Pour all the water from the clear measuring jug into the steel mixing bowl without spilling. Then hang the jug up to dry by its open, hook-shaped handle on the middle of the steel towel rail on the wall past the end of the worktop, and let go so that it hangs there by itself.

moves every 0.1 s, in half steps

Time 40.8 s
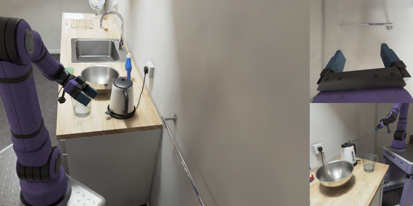C536 R450657456584548476509532594094e415567387

R498498498500500500466
R496502502500498500500
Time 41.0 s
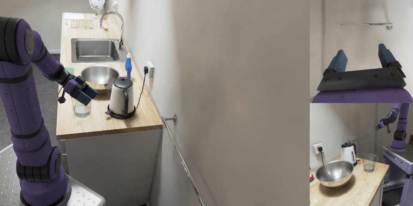C536 R450657456584548476509532594073e415567387

R492506506502496502500
R487512517502490504500
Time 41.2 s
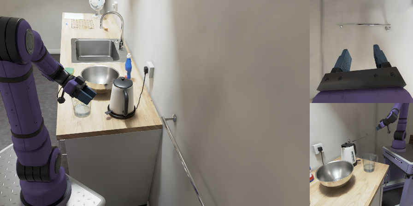C536 R449658457584549478506531595060e415567387

R479518527504484508500
R472528539506478510500
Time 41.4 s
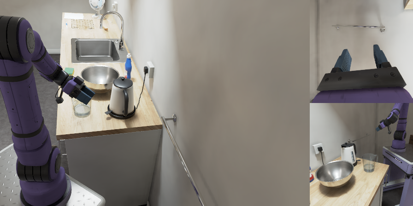C536 R447661461584552485499530596060e415567389

R464534548509472512500
R460540554507468514500
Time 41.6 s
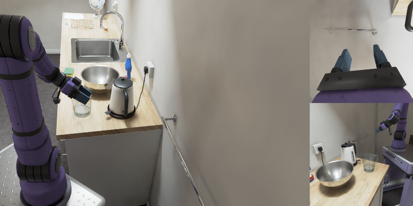C536 R443665466583556495487527596060e414567391

R458540556507468516500
R458540556507466514500
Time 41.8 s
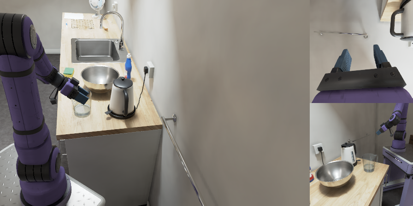C536 R439670473579561506475523594060e414568394

R458538554507464514500
R458538554505464514500
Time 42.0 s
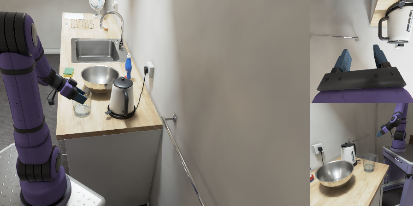C536 R434674479575564518461520590060e413568397

R460536552503466514500
R460534550503464512500
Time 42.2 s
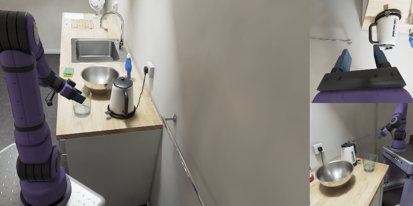C536 R430678484569567527449518584060e413568401

R460532548503464512500
R462534548501464512500
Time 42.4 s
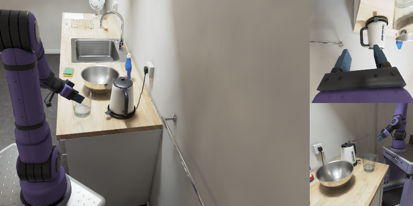C536 R426682490562570536438515577060e412568404

R464532546499464512500
R464530544499464512500
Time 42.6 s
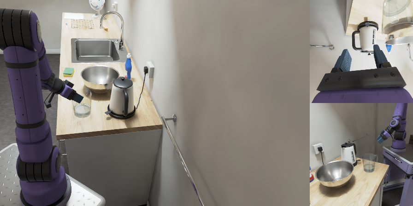C536 R422686495553573543428513568060e412569408

R464530542499464512500
R464530542497464512500
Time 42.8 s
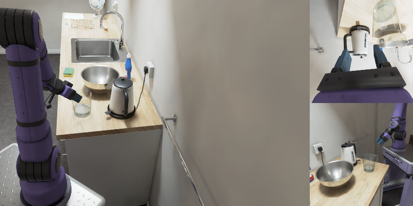C536 R418690499544576549419510558060e412570411

R466530540497464512500
R470532537497466512500
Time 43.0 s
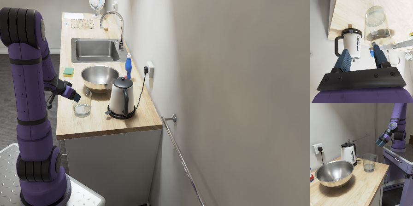C536 R415693504534578553412507546060e412570415

R474538535495466512500
R479538529495470512500
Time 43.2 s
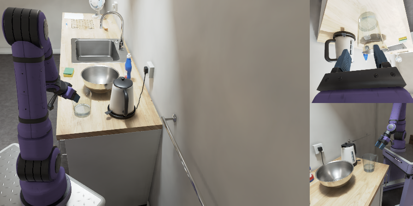C536 R412698508524581554407504535060e412572420

R485536523496476510500
R491528514496482506500
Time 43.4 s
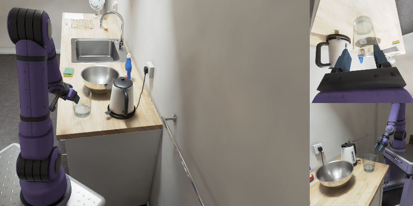C536 R411702510517582555404501528060e413573425

R496522508496488504500
R498512502498494502500
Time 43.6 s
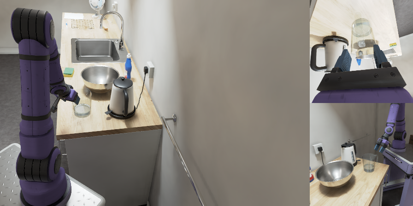C536 R411704511514583554403500524060e414574428

R500504498
hold
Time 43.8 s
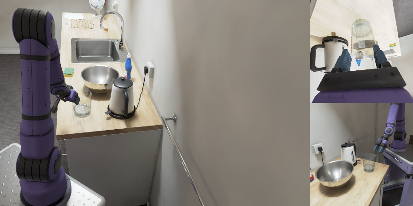C536 R411704511513583554403500524060e414574429

hold
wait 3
R498496498
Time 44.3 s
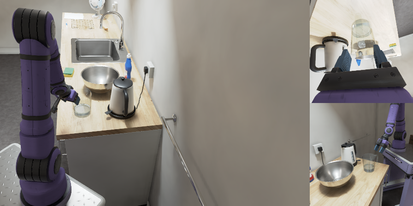C536 R411704511513583554403500524060e414574429

hold
hold
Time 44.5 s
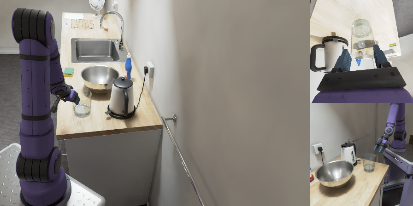C536 R410704511513583554403500524060e414574428

R500498498
R500504500
R500512502
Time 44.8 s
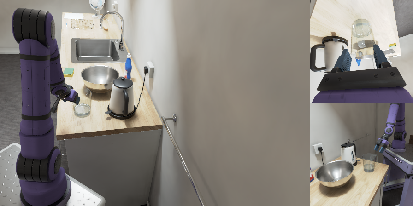C536 R411704511513583554403500524060e414574429

R502522506
R503532512
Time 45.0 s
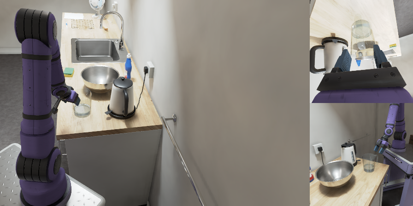C536 R411707512513583554403500524060e415575432

R503538514
R503538512
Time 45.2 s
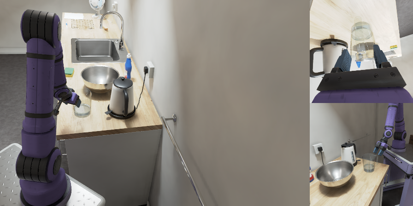C536 R411711513514583554403500524060e416578438

R502526508
R502516506
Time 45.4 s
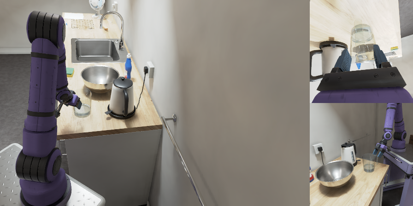C536 R412715515514583554403500524060e418580442

hold
hold
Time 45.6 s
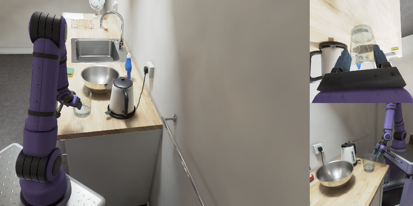C536 R412716515514583554403500524060e419581443

hold
R498498498500500502460
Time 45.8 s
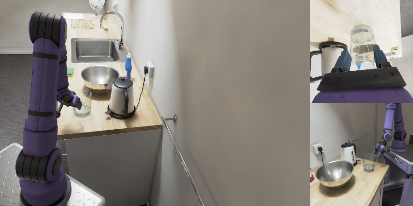C536 R412715515513583554403500524060e419581443

R498498498500500502460
R500498498500500500460
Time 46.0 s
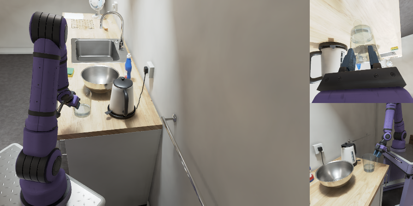C536 R412715515513583554403499524024e419581443

R500498498500498500465
hold
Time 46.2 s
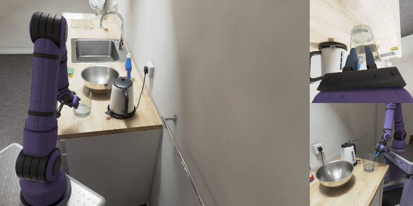C536 R412715515512583554403499523022e419581443

hold
hold
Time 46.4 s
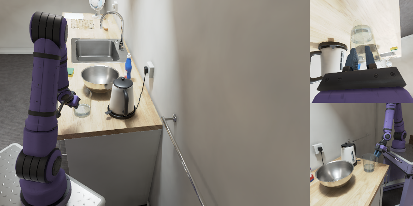C536 R412716515513583554403500523022e419581443

hold
R498494498500504500500
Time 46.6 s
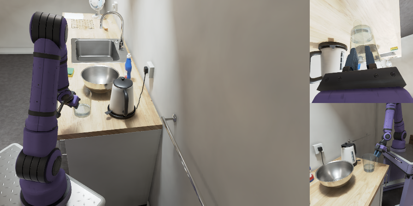C536 R412715515513583554403500523022e419581443

R498488498500506500500
R498478500502510500500
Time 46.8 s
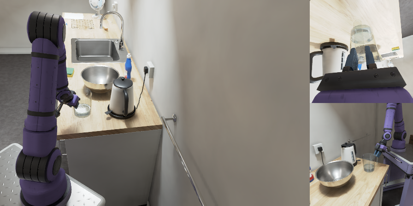C536 R412715515514584552404500526022e418580442

R494468504504514498500
R490462510504518498500
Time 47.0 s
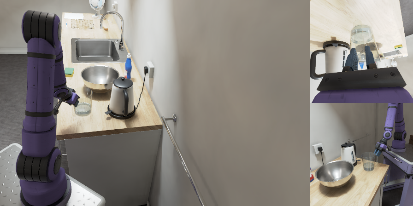C536 R411712516518584552405500532022e415579440

R487456515502518500500e465490474
R485452519502520500500e471490475
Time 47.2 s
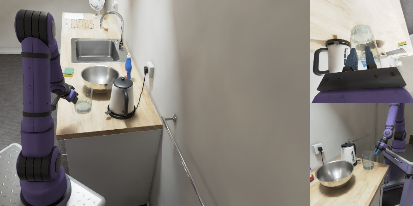C536 R410707518521584550408500539022e411578437

R481450521504520500500e483492481
R479448525504522500500
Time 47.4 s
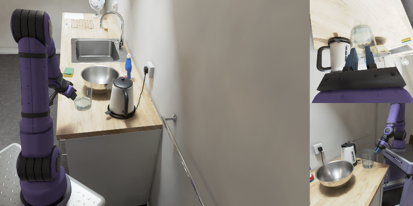C536 R408703520525584548411500546022e409577435

R475442531504524500500
R470434541502526500500
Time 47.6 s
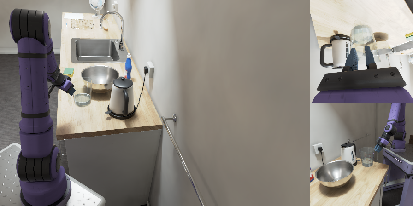C536 R405697524530584545416500555022e409577434

R464430550502528500500
R461428560502532502500
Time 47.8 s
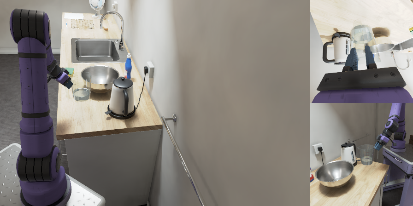C536 R401689530535584541423501564022e408577435

R459430566500534502500
R461436572498532506500
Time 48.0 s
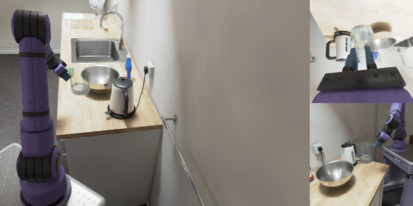C536 R397682538539586534433501574022e407579439

R465442576498530508500
R473448577496528510500
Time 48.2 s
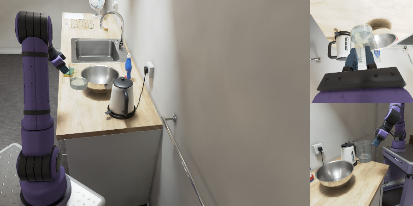C536 R393677546539588528442500581022e406582444

R475454577493526514500
R483462573491522520500
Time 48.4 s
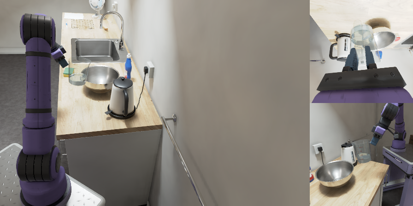C536 R391672554535592520450500586022e406586452

R491468570491520522500
R499472564491518524500
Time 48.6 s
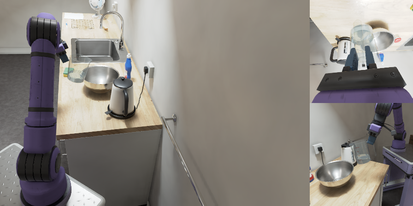C536 R390670562527595513456500590022e408590458

R503474558489514527500
R508474552489512529500
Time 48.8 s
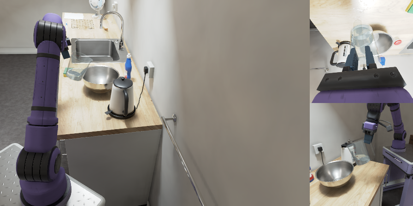C536 R390667568516598507461500592022e410595465

R512478548489510531500
R514480543489510531500
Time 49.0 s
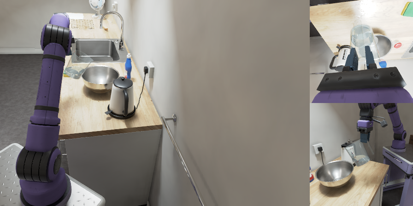C536 R391665573504600502465500594022e414600470

R516482541489510531500
R514486535491508526500
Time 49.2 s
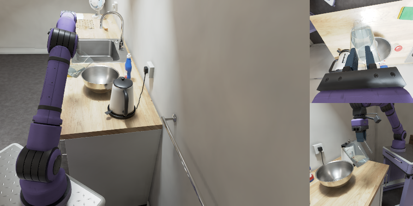C536 R393664578492600498468500595022e417606476

R515488529493506522500
R509490522495504518500
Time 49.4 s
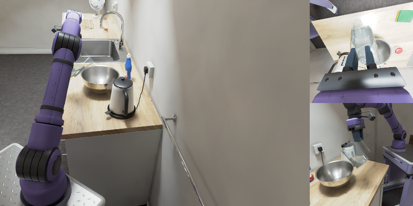C536 R394663581484599495470500595022e420610480

R509492518497504514500
R505494512496504510500
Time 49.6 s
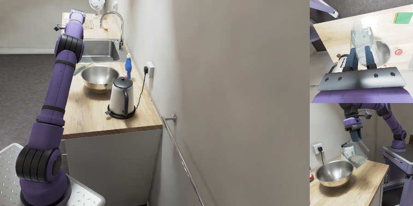C536 R395663583479598494471500596022e421614482

R504494506498502506500
R502494502
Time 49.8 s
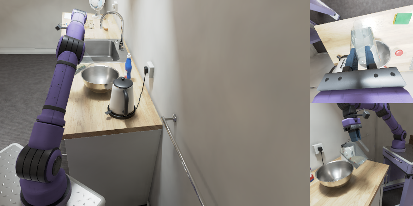C536 R395662584477597493472500596022e422616484

hold
hold
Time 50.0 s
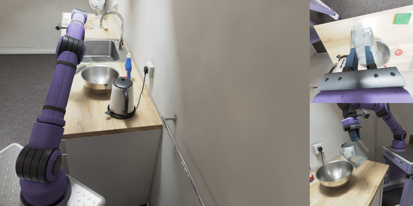C536 R396662584477597493472500596022e422616484

R502496498498502502500
R504496500498502506500
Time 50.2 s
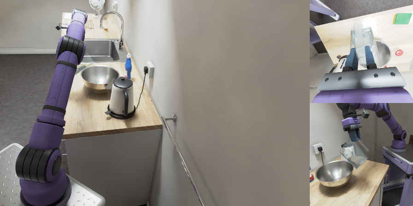C536 R396663584476597493473500596022e422616484

R508496504498504510500
R510494506499504512500
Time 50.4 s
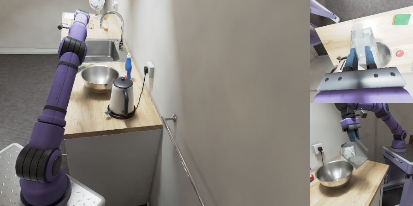C536 R397663585472596493474500597022e424617485

R512496507497506514500
R516498509495506516500
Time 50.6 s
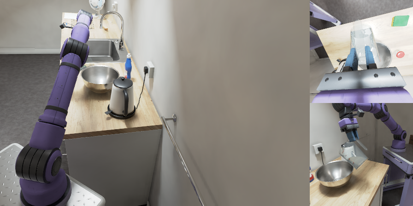C536 R398663586466594492476500597022e426619486

R519500511495506518500
R518500509497506518500
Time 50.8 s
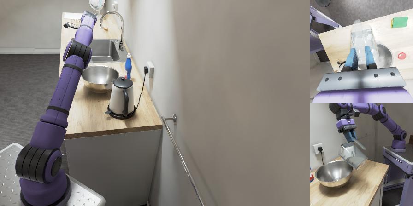C536 R400663588459591491478500598022e428623488

R516500507497506516500
R518500505497506514500
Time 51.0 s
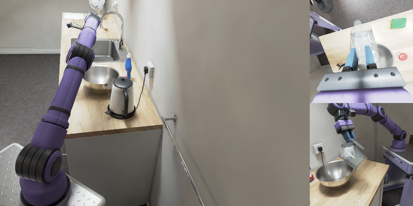C536 R402663589454588491481500598022e430625489

R516502505499506514500
R518502505499506514500
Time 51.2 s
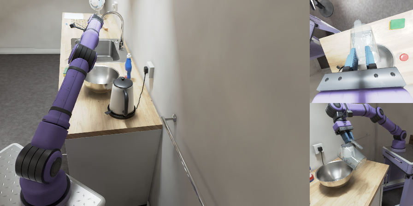C536 R404664590449585491483500599022e433627489

R516502505497504514500
R516504505497504514500
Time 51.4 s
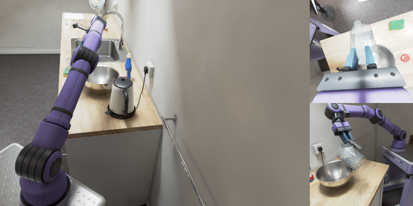C536 R406665590444583491484500599022e435629490

R518504503499506516500
R520504503499506516500
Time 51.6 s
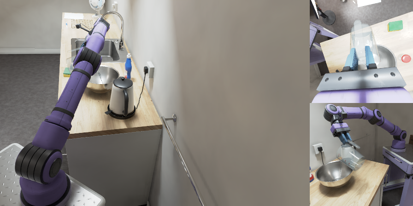C536 R408666591439579492487500599022e438630491

R520506503499504514500
R518506505499504514500
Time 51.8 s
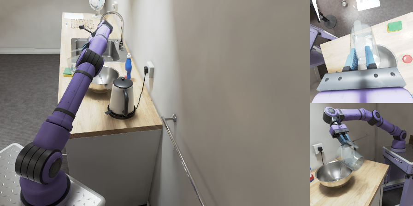C536 R410667592435576492488500599022e440632491

R518504503499506514500
R522506503499506516500
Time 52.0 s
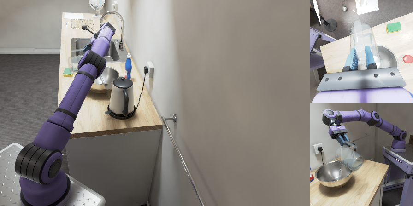C536 R412668593431572494491500600022e442634491

R520506501499506516500
R518506501499504514500
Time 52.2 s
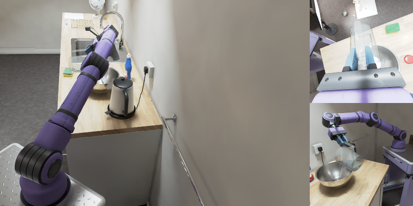C536 R414669593427568495493500600022e446636491

R520502501499504514500
R520502501499506516500
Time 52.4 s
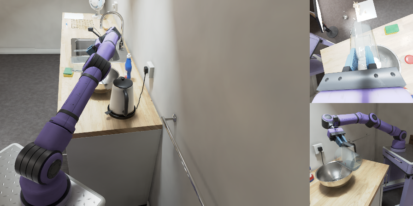C536 R416670594423564496494500600022e448637491

R522500501499506516500
R522498499499504514500
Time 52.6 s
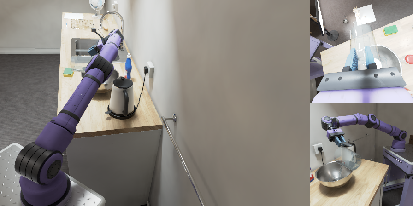C536 R419670594419559497497500600022e451639491

R520496499501504514500
R520494499501506516500
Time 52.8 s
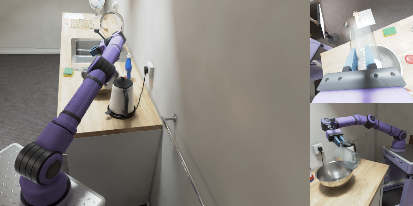C536 R421670594416555499498500600022e453640491

R522496499499506516500
R522496499501506516500
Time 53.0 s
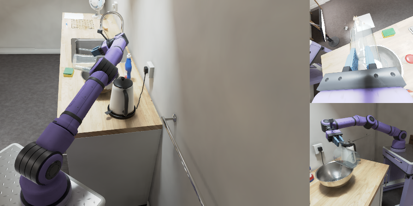C536 R424670594413550500501500600022e456641490

R520496499501504514500
R520494499501504514500
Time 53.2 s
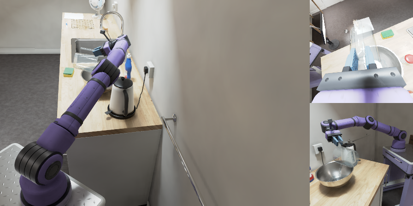C536 R426669594411545502502500600022e458642490

R520498499501506516500
R520498497501506516500
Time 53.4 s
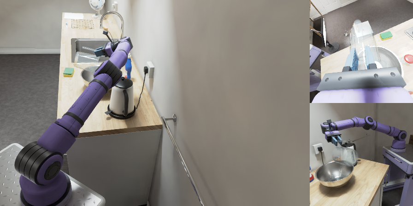C536 R428669594408540504505500600022e461644489

R518498495501504512500
R514498497500502510500
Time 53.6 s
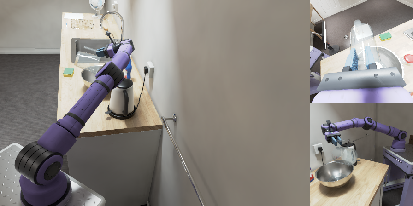C536 R430669594407536506506500600022e463644488

R508498498500502508500
R504498498
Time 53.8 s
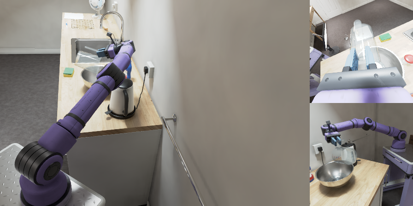C536 R431670594406534506507500600022e464645488

hold
hold
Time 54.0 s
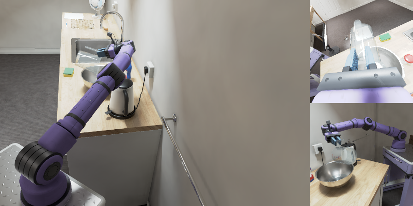C536 R431670594406534506507500600022e465645488

R498496498500500502500
hold
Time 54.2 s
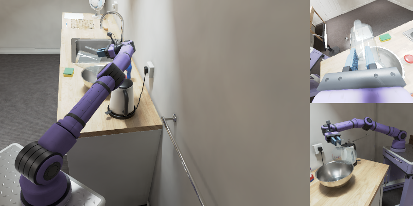C536 R431670594406534506507500600022e465645488

R500498498
hold
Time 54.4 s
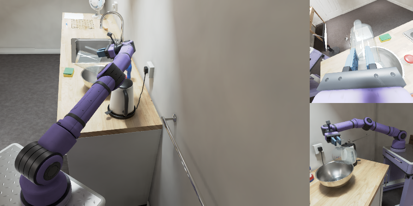C536 R431670594406533506507500600022e465646488

hold
hold
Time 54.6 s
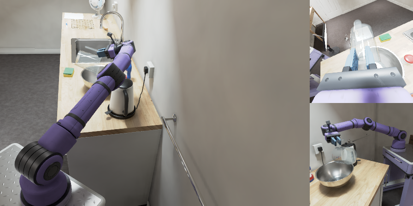C536 R431670594406533506507500600022e465646488

hold
hold
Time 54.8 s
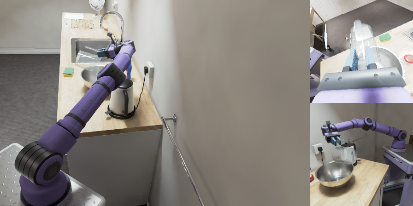C536 R431670594406534506507500600022e465646488

hold
hold
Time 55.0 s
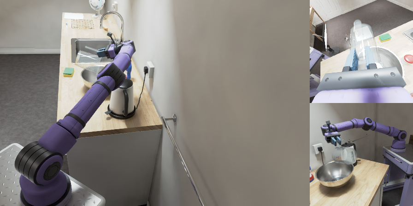C536 R431670594406534506507500600022e465646488

hold
R494492496500500498500
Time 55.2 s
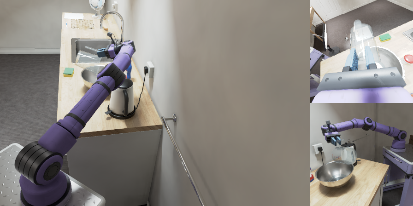C536 R431670594406534506507500600022e465646488

R490488494500500494500
R482480491500500490500
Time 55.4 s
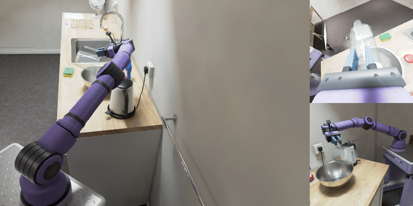C536 R430668594407537506507500600022e464644488

R475476487499500488500
R471470479499502482500
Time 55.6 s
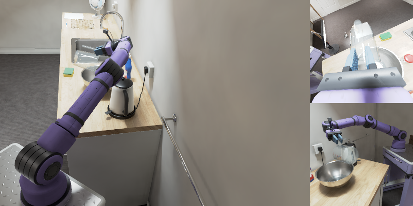C536 R427666593409542506507500600022e463640486

R471468471497504478500
R470464459497508476500
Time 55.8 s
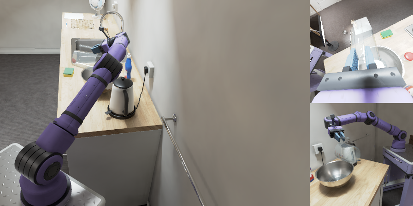C536 R424663589414550507509501600022e461632483

R472466449495512474500
R477466435495516474500
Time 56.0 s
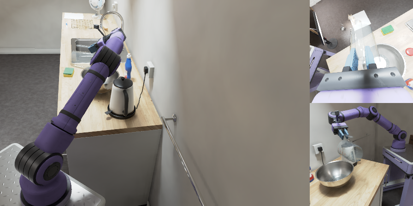C536 R421659584419558511514502599022e460621477

R485472425495520474500
R496478416493524476500
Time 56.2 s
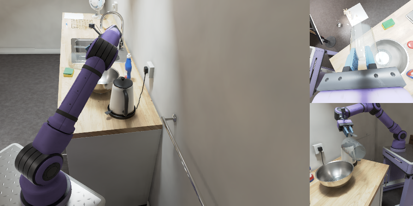C536 R420657575427566516523502597022e458608467

R502484410491526478500
R506486408493528480500
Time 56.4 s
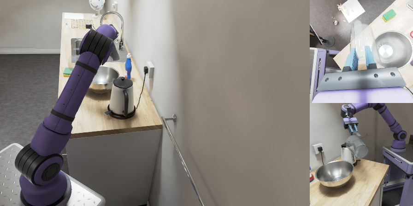C536 R420656566434572521533503594022e455597456

R506486408493528480500
R510490407491530480500
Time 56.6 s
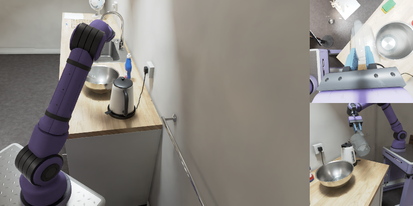C536 R421655556442577526543502590022e450588445

R512492411491530482500
R518492415489530484500
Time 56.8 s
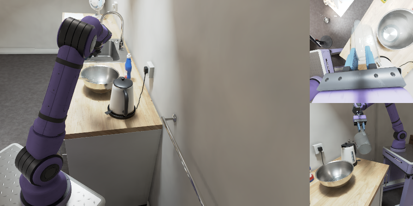C536 R423654546451582530554502584022e444581435

R522494419489530484500
R531496423489532486500
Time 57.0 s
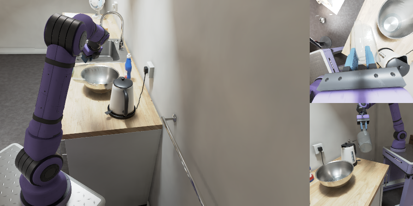C536 R425654538459586531564502577022e438576426

R535496426488532491500
R541498428488534491500
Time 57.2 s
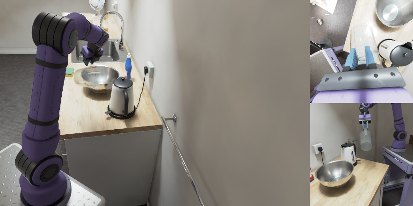C536 R430654530466588532573503568022e433573419

R543500428488534491500
R545502430488534493500
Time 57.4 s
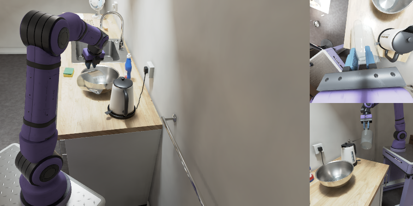C536 R435655522473591532581504558022e429571413

R547502432488534493500
R547500434488534493500
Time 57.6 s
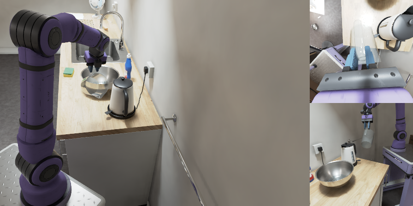C536 R440655515480593531588504547022e425569408

R547500434486534493500
R551502432486534493500
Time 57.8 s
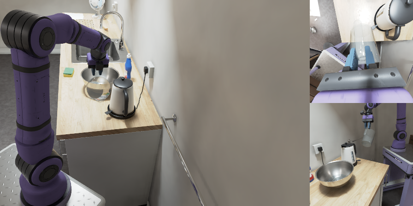C536 R445656508486595528594504535022e422568403

R549504432488532495500
R553504432490534494500
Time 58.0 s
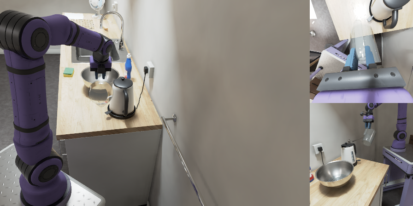C536 R451656501491596525597503523022e419568399

R555504436490534494500
R559506433490536496500
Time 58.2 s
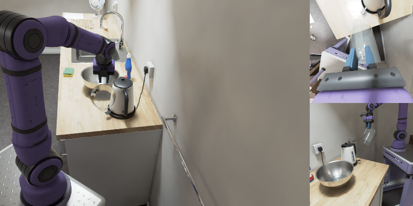C536 R457657494496597523599502510022e417568396

R561508433490536498500
R563508433490536500500
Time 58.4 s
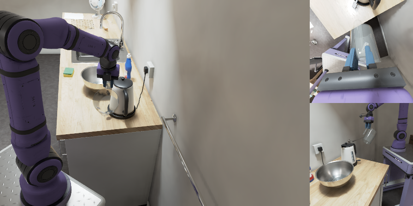C536 R464658487499598519600502496022e416568395

R565508433492536502500
R567510433492534502500
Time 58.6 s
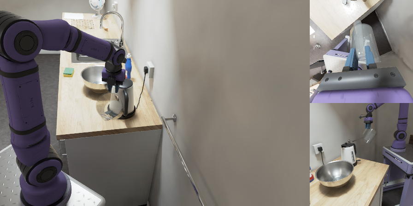C536 R472660480500599517598503483022e416568394

R567510433492536502500
R569510433492536502500
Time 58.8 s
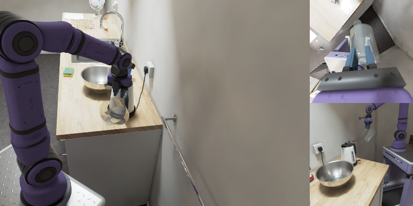C536 R479661473501599514595503469022e417568393

R569510431494536500500
R569510429494536500500
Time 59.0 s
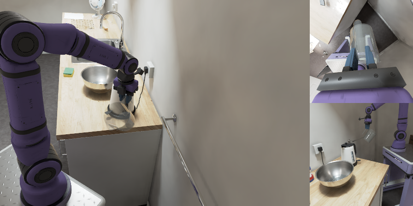C536 R487662465503599511590502457022e418568393

R567510429494536502500
R569510429492536502500
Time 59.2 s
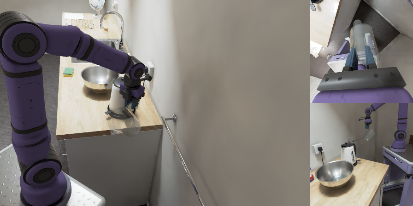C536 R494664458503600509583502445022e419568394

R569510429492536502500
R569510427494536502500
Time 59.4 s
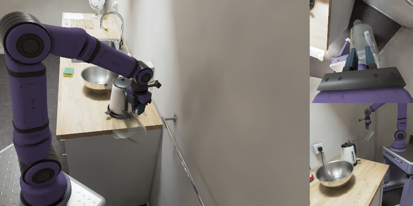C536 R502665450503600505575501434022e422568395

R569510425496536502500
R567510423496536500500
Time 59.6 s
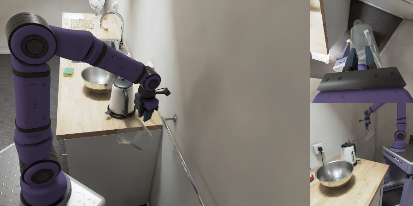C536 R510667442503600504565501424022e426568395

R569510421498536500500
R567510421498534500500
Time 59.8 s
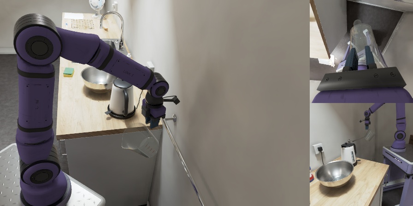C536 R517668433503600503554501416022e430569396

R563510423498532500500
R555508432500530500500
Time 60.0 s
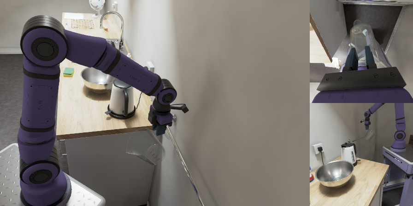C536 R524670425503600502544500410022e434569397

R547506440500526500500
R538504450498520500500
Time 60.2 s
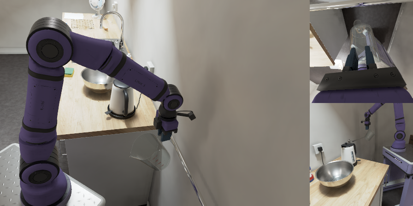C536 R529670419503600502536500407022e438570397

R528502461498516500500
R519500473500512498500
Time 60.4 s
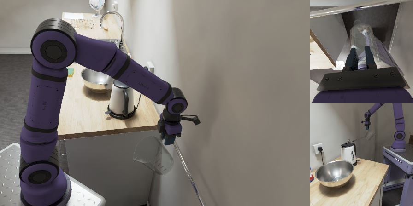C536 R532671415503600501530500405022e440570397

R511498483500508498500
R504498492
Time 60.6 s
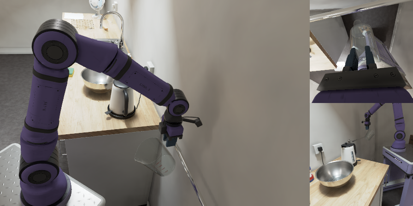C536 R534671414504600501528500404022e441571397

hold
hold
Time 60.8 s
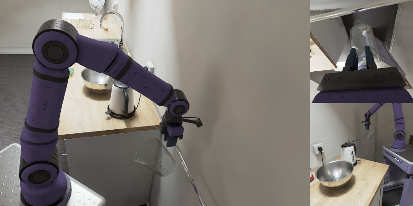C536 R534671414504600501528500404022e441571397

hold
hold
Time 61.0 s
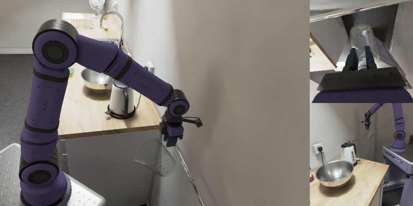C536 R534671414504600501528500404022e441571397

R496496498
R494496498
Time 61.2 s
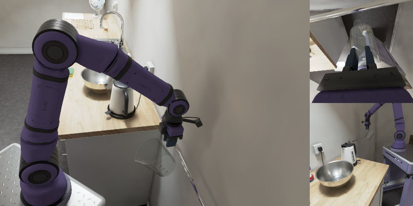C536 R534671414504600501528500404022e441571397

hold
hold
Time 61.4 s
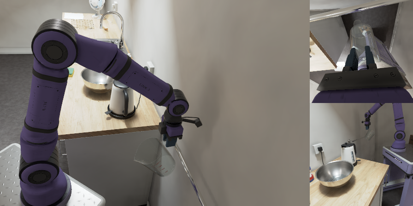C536 R533671414504600501528500404022e441571397

hold
hold
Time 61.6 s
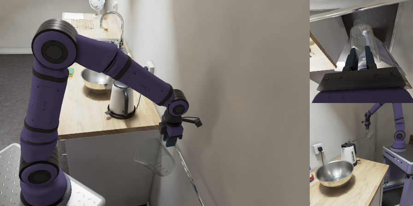C536 R533671414504600501528500404022e441571397

hold
hold
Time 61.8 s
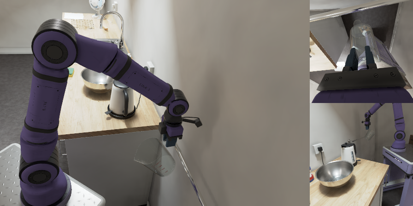C536 R533671414504600501528500404022e441571397

hold
hold
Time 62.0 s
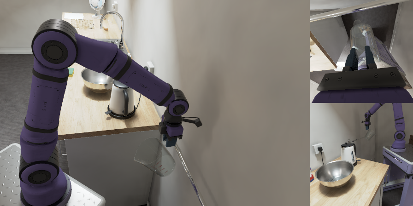C536 R533671414504600501528500404022e441571397

hold
hold
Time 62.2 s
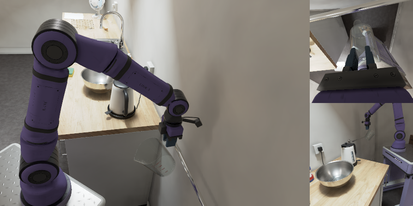C536 R533671414504600501528500404022e441571397

hold
hold
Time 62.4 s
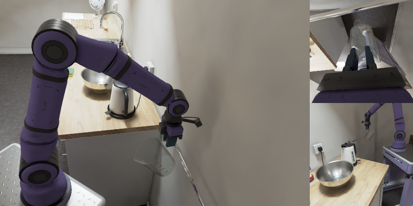C536 R533671414504600501528500404022e441571397

hold
hold
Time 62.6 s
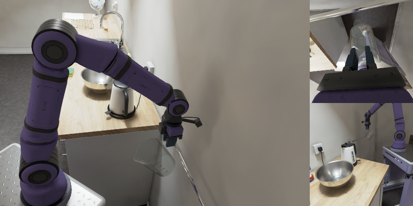C536 R533671414504600501528500404022e441571397

hold
hold
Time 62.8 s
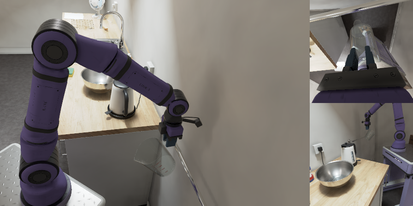C536 R533671414504600501528500404022e441571397

R502502500
R508508502
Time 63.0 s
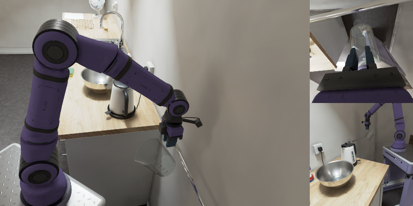C536 R534672414504600501528500404022e442571397

R516518503
R522526503502500502500
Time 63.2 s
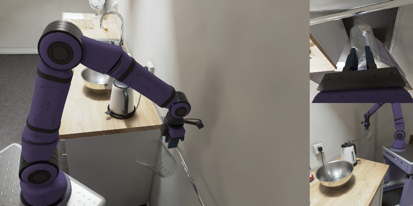C536 R536674415504600501528500404022e444571398

R528536505
R532540507500502502500
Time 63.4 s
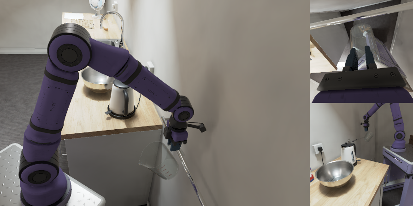C536 R540679415502600502528501404022e449573400

R530542509
R528540507500500500500
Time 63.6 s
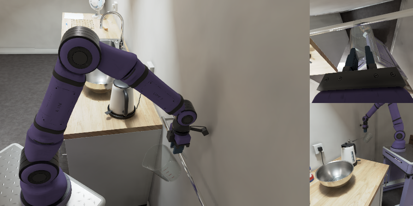C536 R543684416502600501527501404022e455575402

R526540507
R526540507
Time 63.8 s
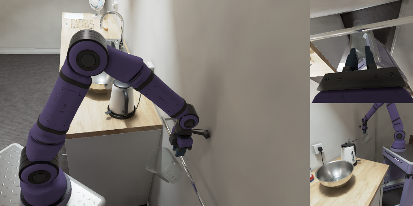C536 R547689417502600501527501404022e460577403

R526540507
R526538507e544522504
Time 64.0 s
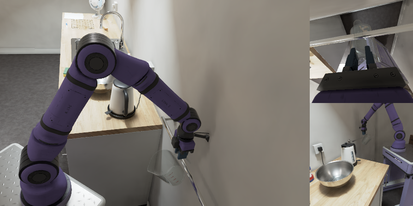C536 R550694418502600501527501404022e465580405

R522534507
R520528505
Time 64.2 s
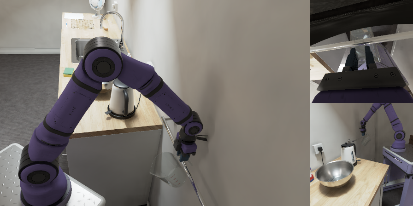C536 R553697419502600501528501404022e469582405

R512520505
R506512502
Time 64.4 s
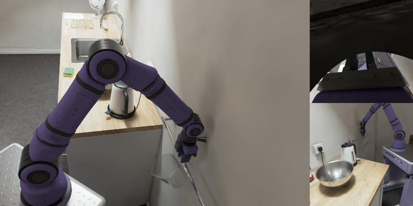C536 R554700420502600501528501404022e472584406

R502502500
hold
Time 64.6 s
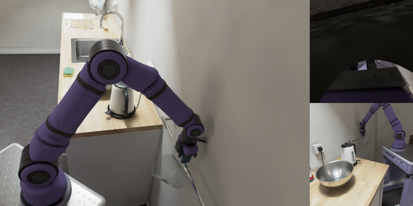C536 R554700420502600501528501404022e473584406

hold
hold
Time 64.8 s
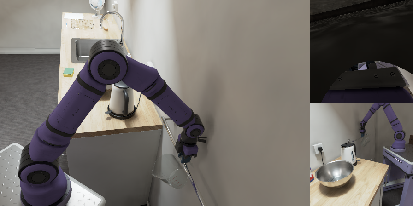C536 R554700420502600501528501404022e473584406

hold
R498500500
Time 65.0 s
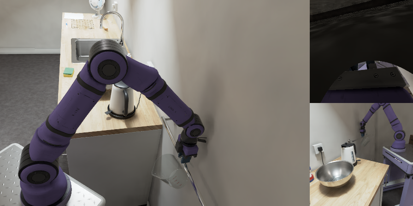C536 R554700420502600501528501404022e473584406

R500504500
R502506500
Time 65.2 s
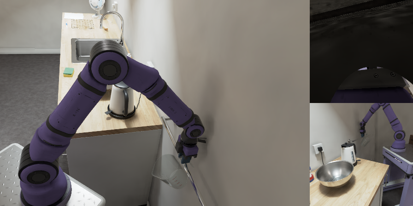C536 R555701420502600501528501404022e474584406

R502504500
R502504500
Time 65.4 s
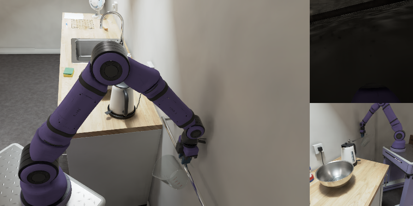C536 R555702420502600501527501404022e474585407

R498496498
hold
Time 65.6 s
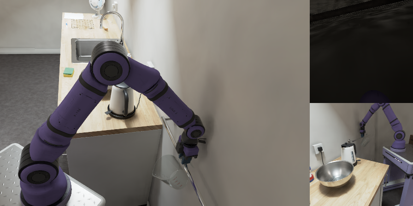C536 R555702420502600501527501404022e475585407

hold
R496496500
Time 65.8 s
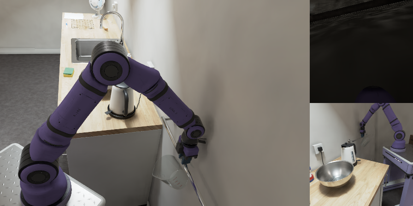C536 R555702420502600501528501404022e474585406

hold
hold
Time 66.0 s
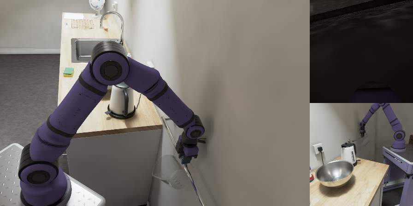C536 R555702420502600501528501404022e474585407

hold
hold
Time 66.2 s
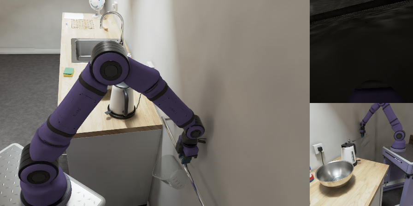C536 R555702420502600501528501404022e474585407

hold
hold
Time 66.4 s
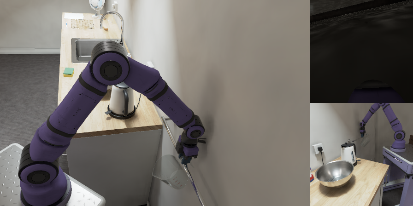C536 R555702420502600501528501404022e474585407

hold
R498498498500500500534
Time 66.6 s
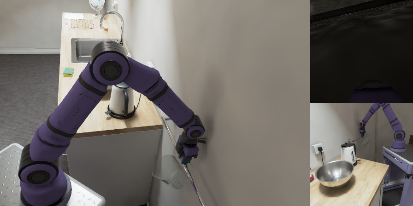C536 R555702420502600501528501404022e474585407

hold
hold
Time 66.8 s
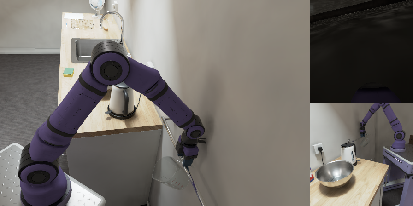C536 R555702420502600501528501404056e474585407

hold
hold
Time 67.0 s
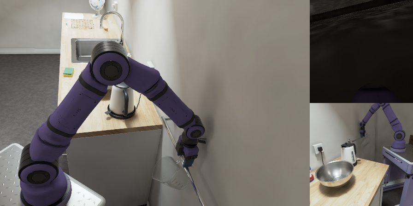C536 R555702420502600501527501404056e474585406

hold
R496496500
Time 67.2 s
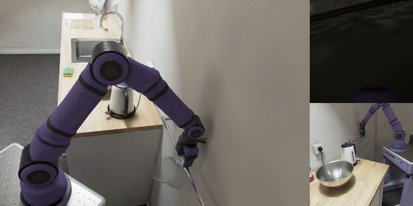C536 R555702420502600501527501404056e474585407

R496488500
R494476498
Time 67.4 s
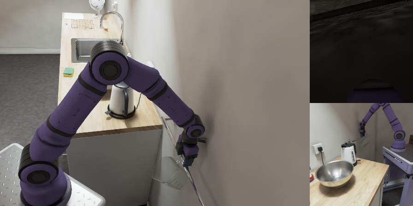C536 R555700420502600501528501404056e474585406

R488460495
R478446493
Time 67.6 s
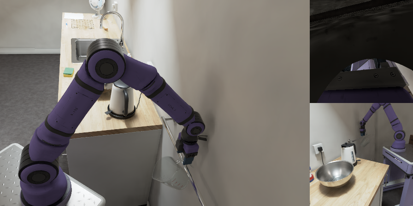C536 R554696419502600501528501404056e471583406

R466430490
R457426488
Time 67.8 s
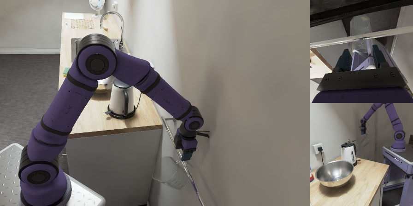C536 R550688418502600501528501404056e465580404

R455430488
R457442488
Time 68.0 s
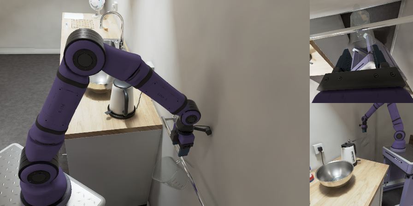C536 R545681417503600501528501404056e458576402

R468458489
R480474493
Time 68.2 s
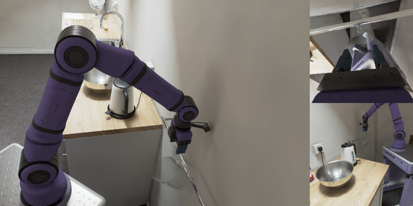C536 R543678416503600501528501404056e453574400

R490488496
hold
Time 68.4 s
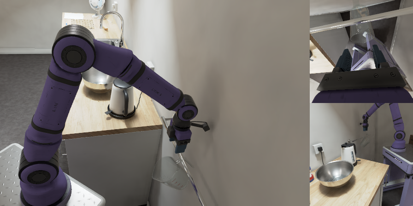C536 R542677416502600501528501404056e452574400

hold
hold
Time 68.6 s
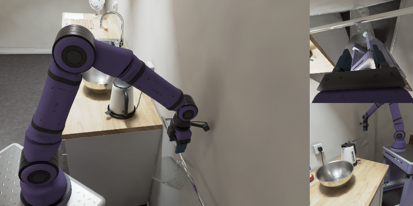C536 R542677416502600501528501404056e452574400

hold
hold
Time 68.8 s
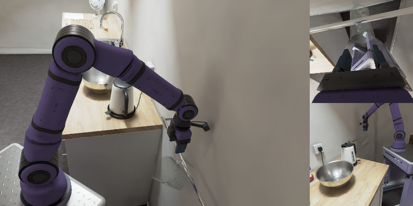C536 R542677416502600501528501404056e452574400

hold
hold
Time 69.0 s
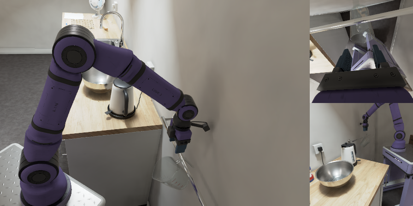C536 R542677416502600501528501404056e452574400

R496496498
hold
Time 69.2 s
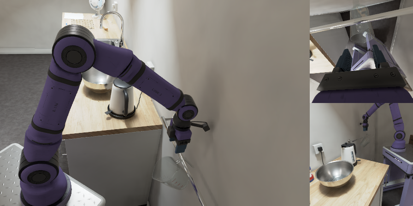C536 R542677416502600501528501404056e452574400

hold
hold
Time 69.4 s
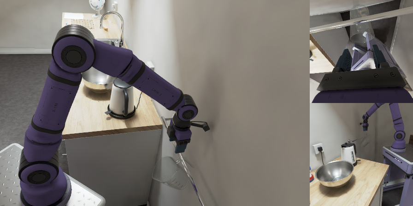C536 R542677416502600501528501404056e452574400

hold
hold
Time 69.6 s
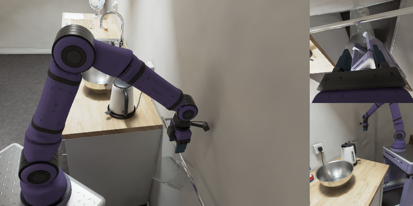C536 R542677416502600501528501404056e452574400

hold
hold
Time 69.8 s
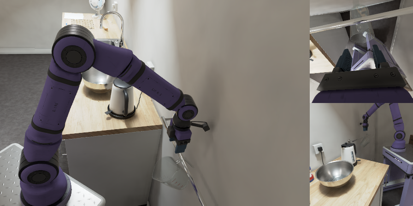C536 R542677416502600501528501404056e452574400

hold
hold
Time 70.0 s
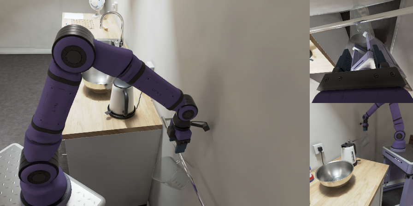C536 R542677416502600501528501404056e452574400

hold
hold
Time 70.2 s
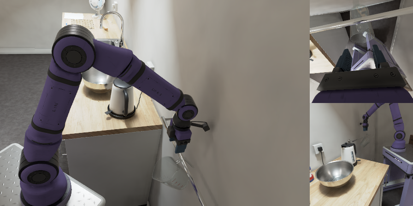C536 R542677416502600501528501404056e452574400

hold
hold
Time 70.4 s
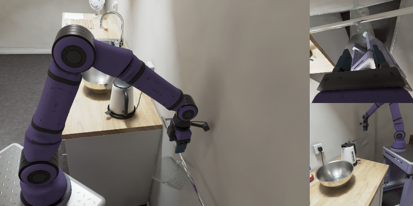C536 R542677416502600501528501404056e452574400

hold
hold
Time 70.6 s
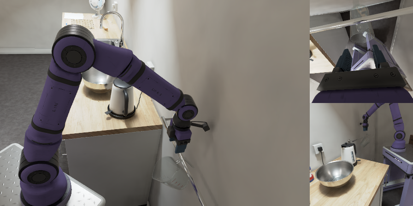C536 R542677416502600501528501404056e452574400

hold
hold
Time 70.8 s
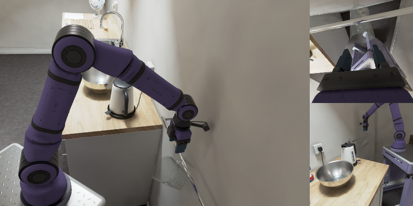C536 R542677416502600501528501404056e452574400

hold
hold
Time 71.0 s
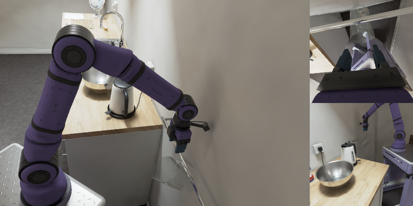C536 R542677416502600501528501404056e452574400

hold
hold
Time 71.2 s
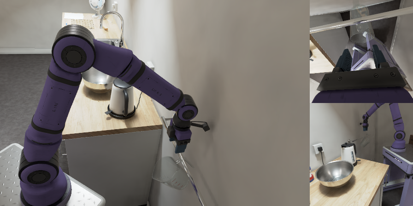C536 R542677416502600501528501404056e452574400

hold
hold
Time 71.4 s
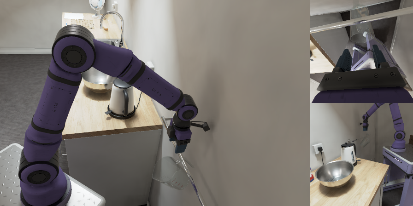C536 R542677416502600501528501404056e452574400

hold
hold
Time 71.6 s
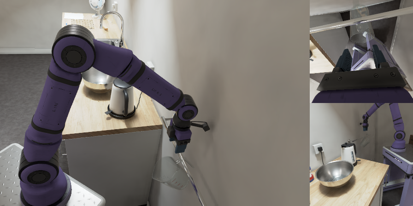C536 R542677416502600501528501404056e452574400

hold
hold
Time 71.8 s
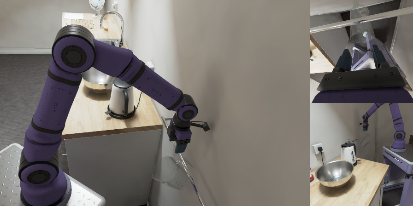C536 R542677416502600501528501404056e452574400

hold
hold
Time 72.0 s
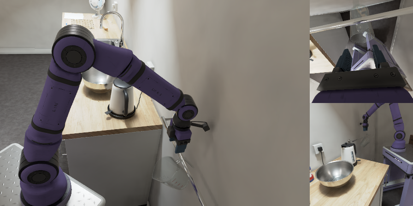C536 R542677416502600501528501404056e452574400

hold
hold
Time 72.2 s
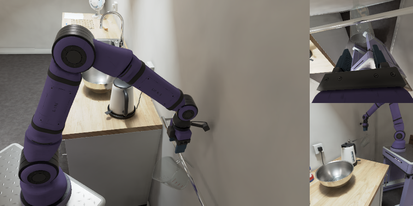C536 R542677416502600501528501404056e452574400

hold
hold
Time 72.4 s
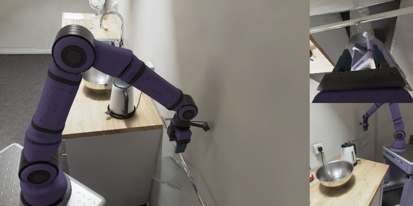C536 R542677416502600501528501404056e452574400

hold
hold
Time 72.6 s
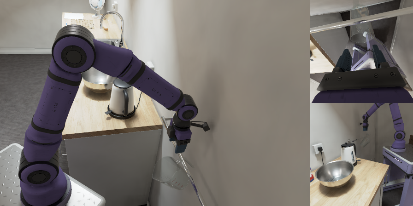C536 R542677416502600501528501404056e452574400

hold
hold
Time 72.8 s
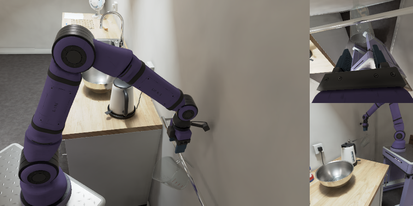C536 R542677416502600501528501404056e452574400

hold
hold
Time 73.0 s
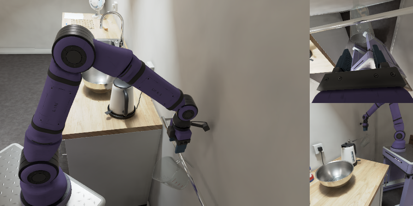C536 R542677416502600501528501404056e452574400

hold
hold
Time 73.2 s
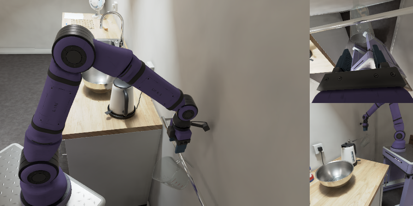C536 R542677416502600501528501404056e452574400

done
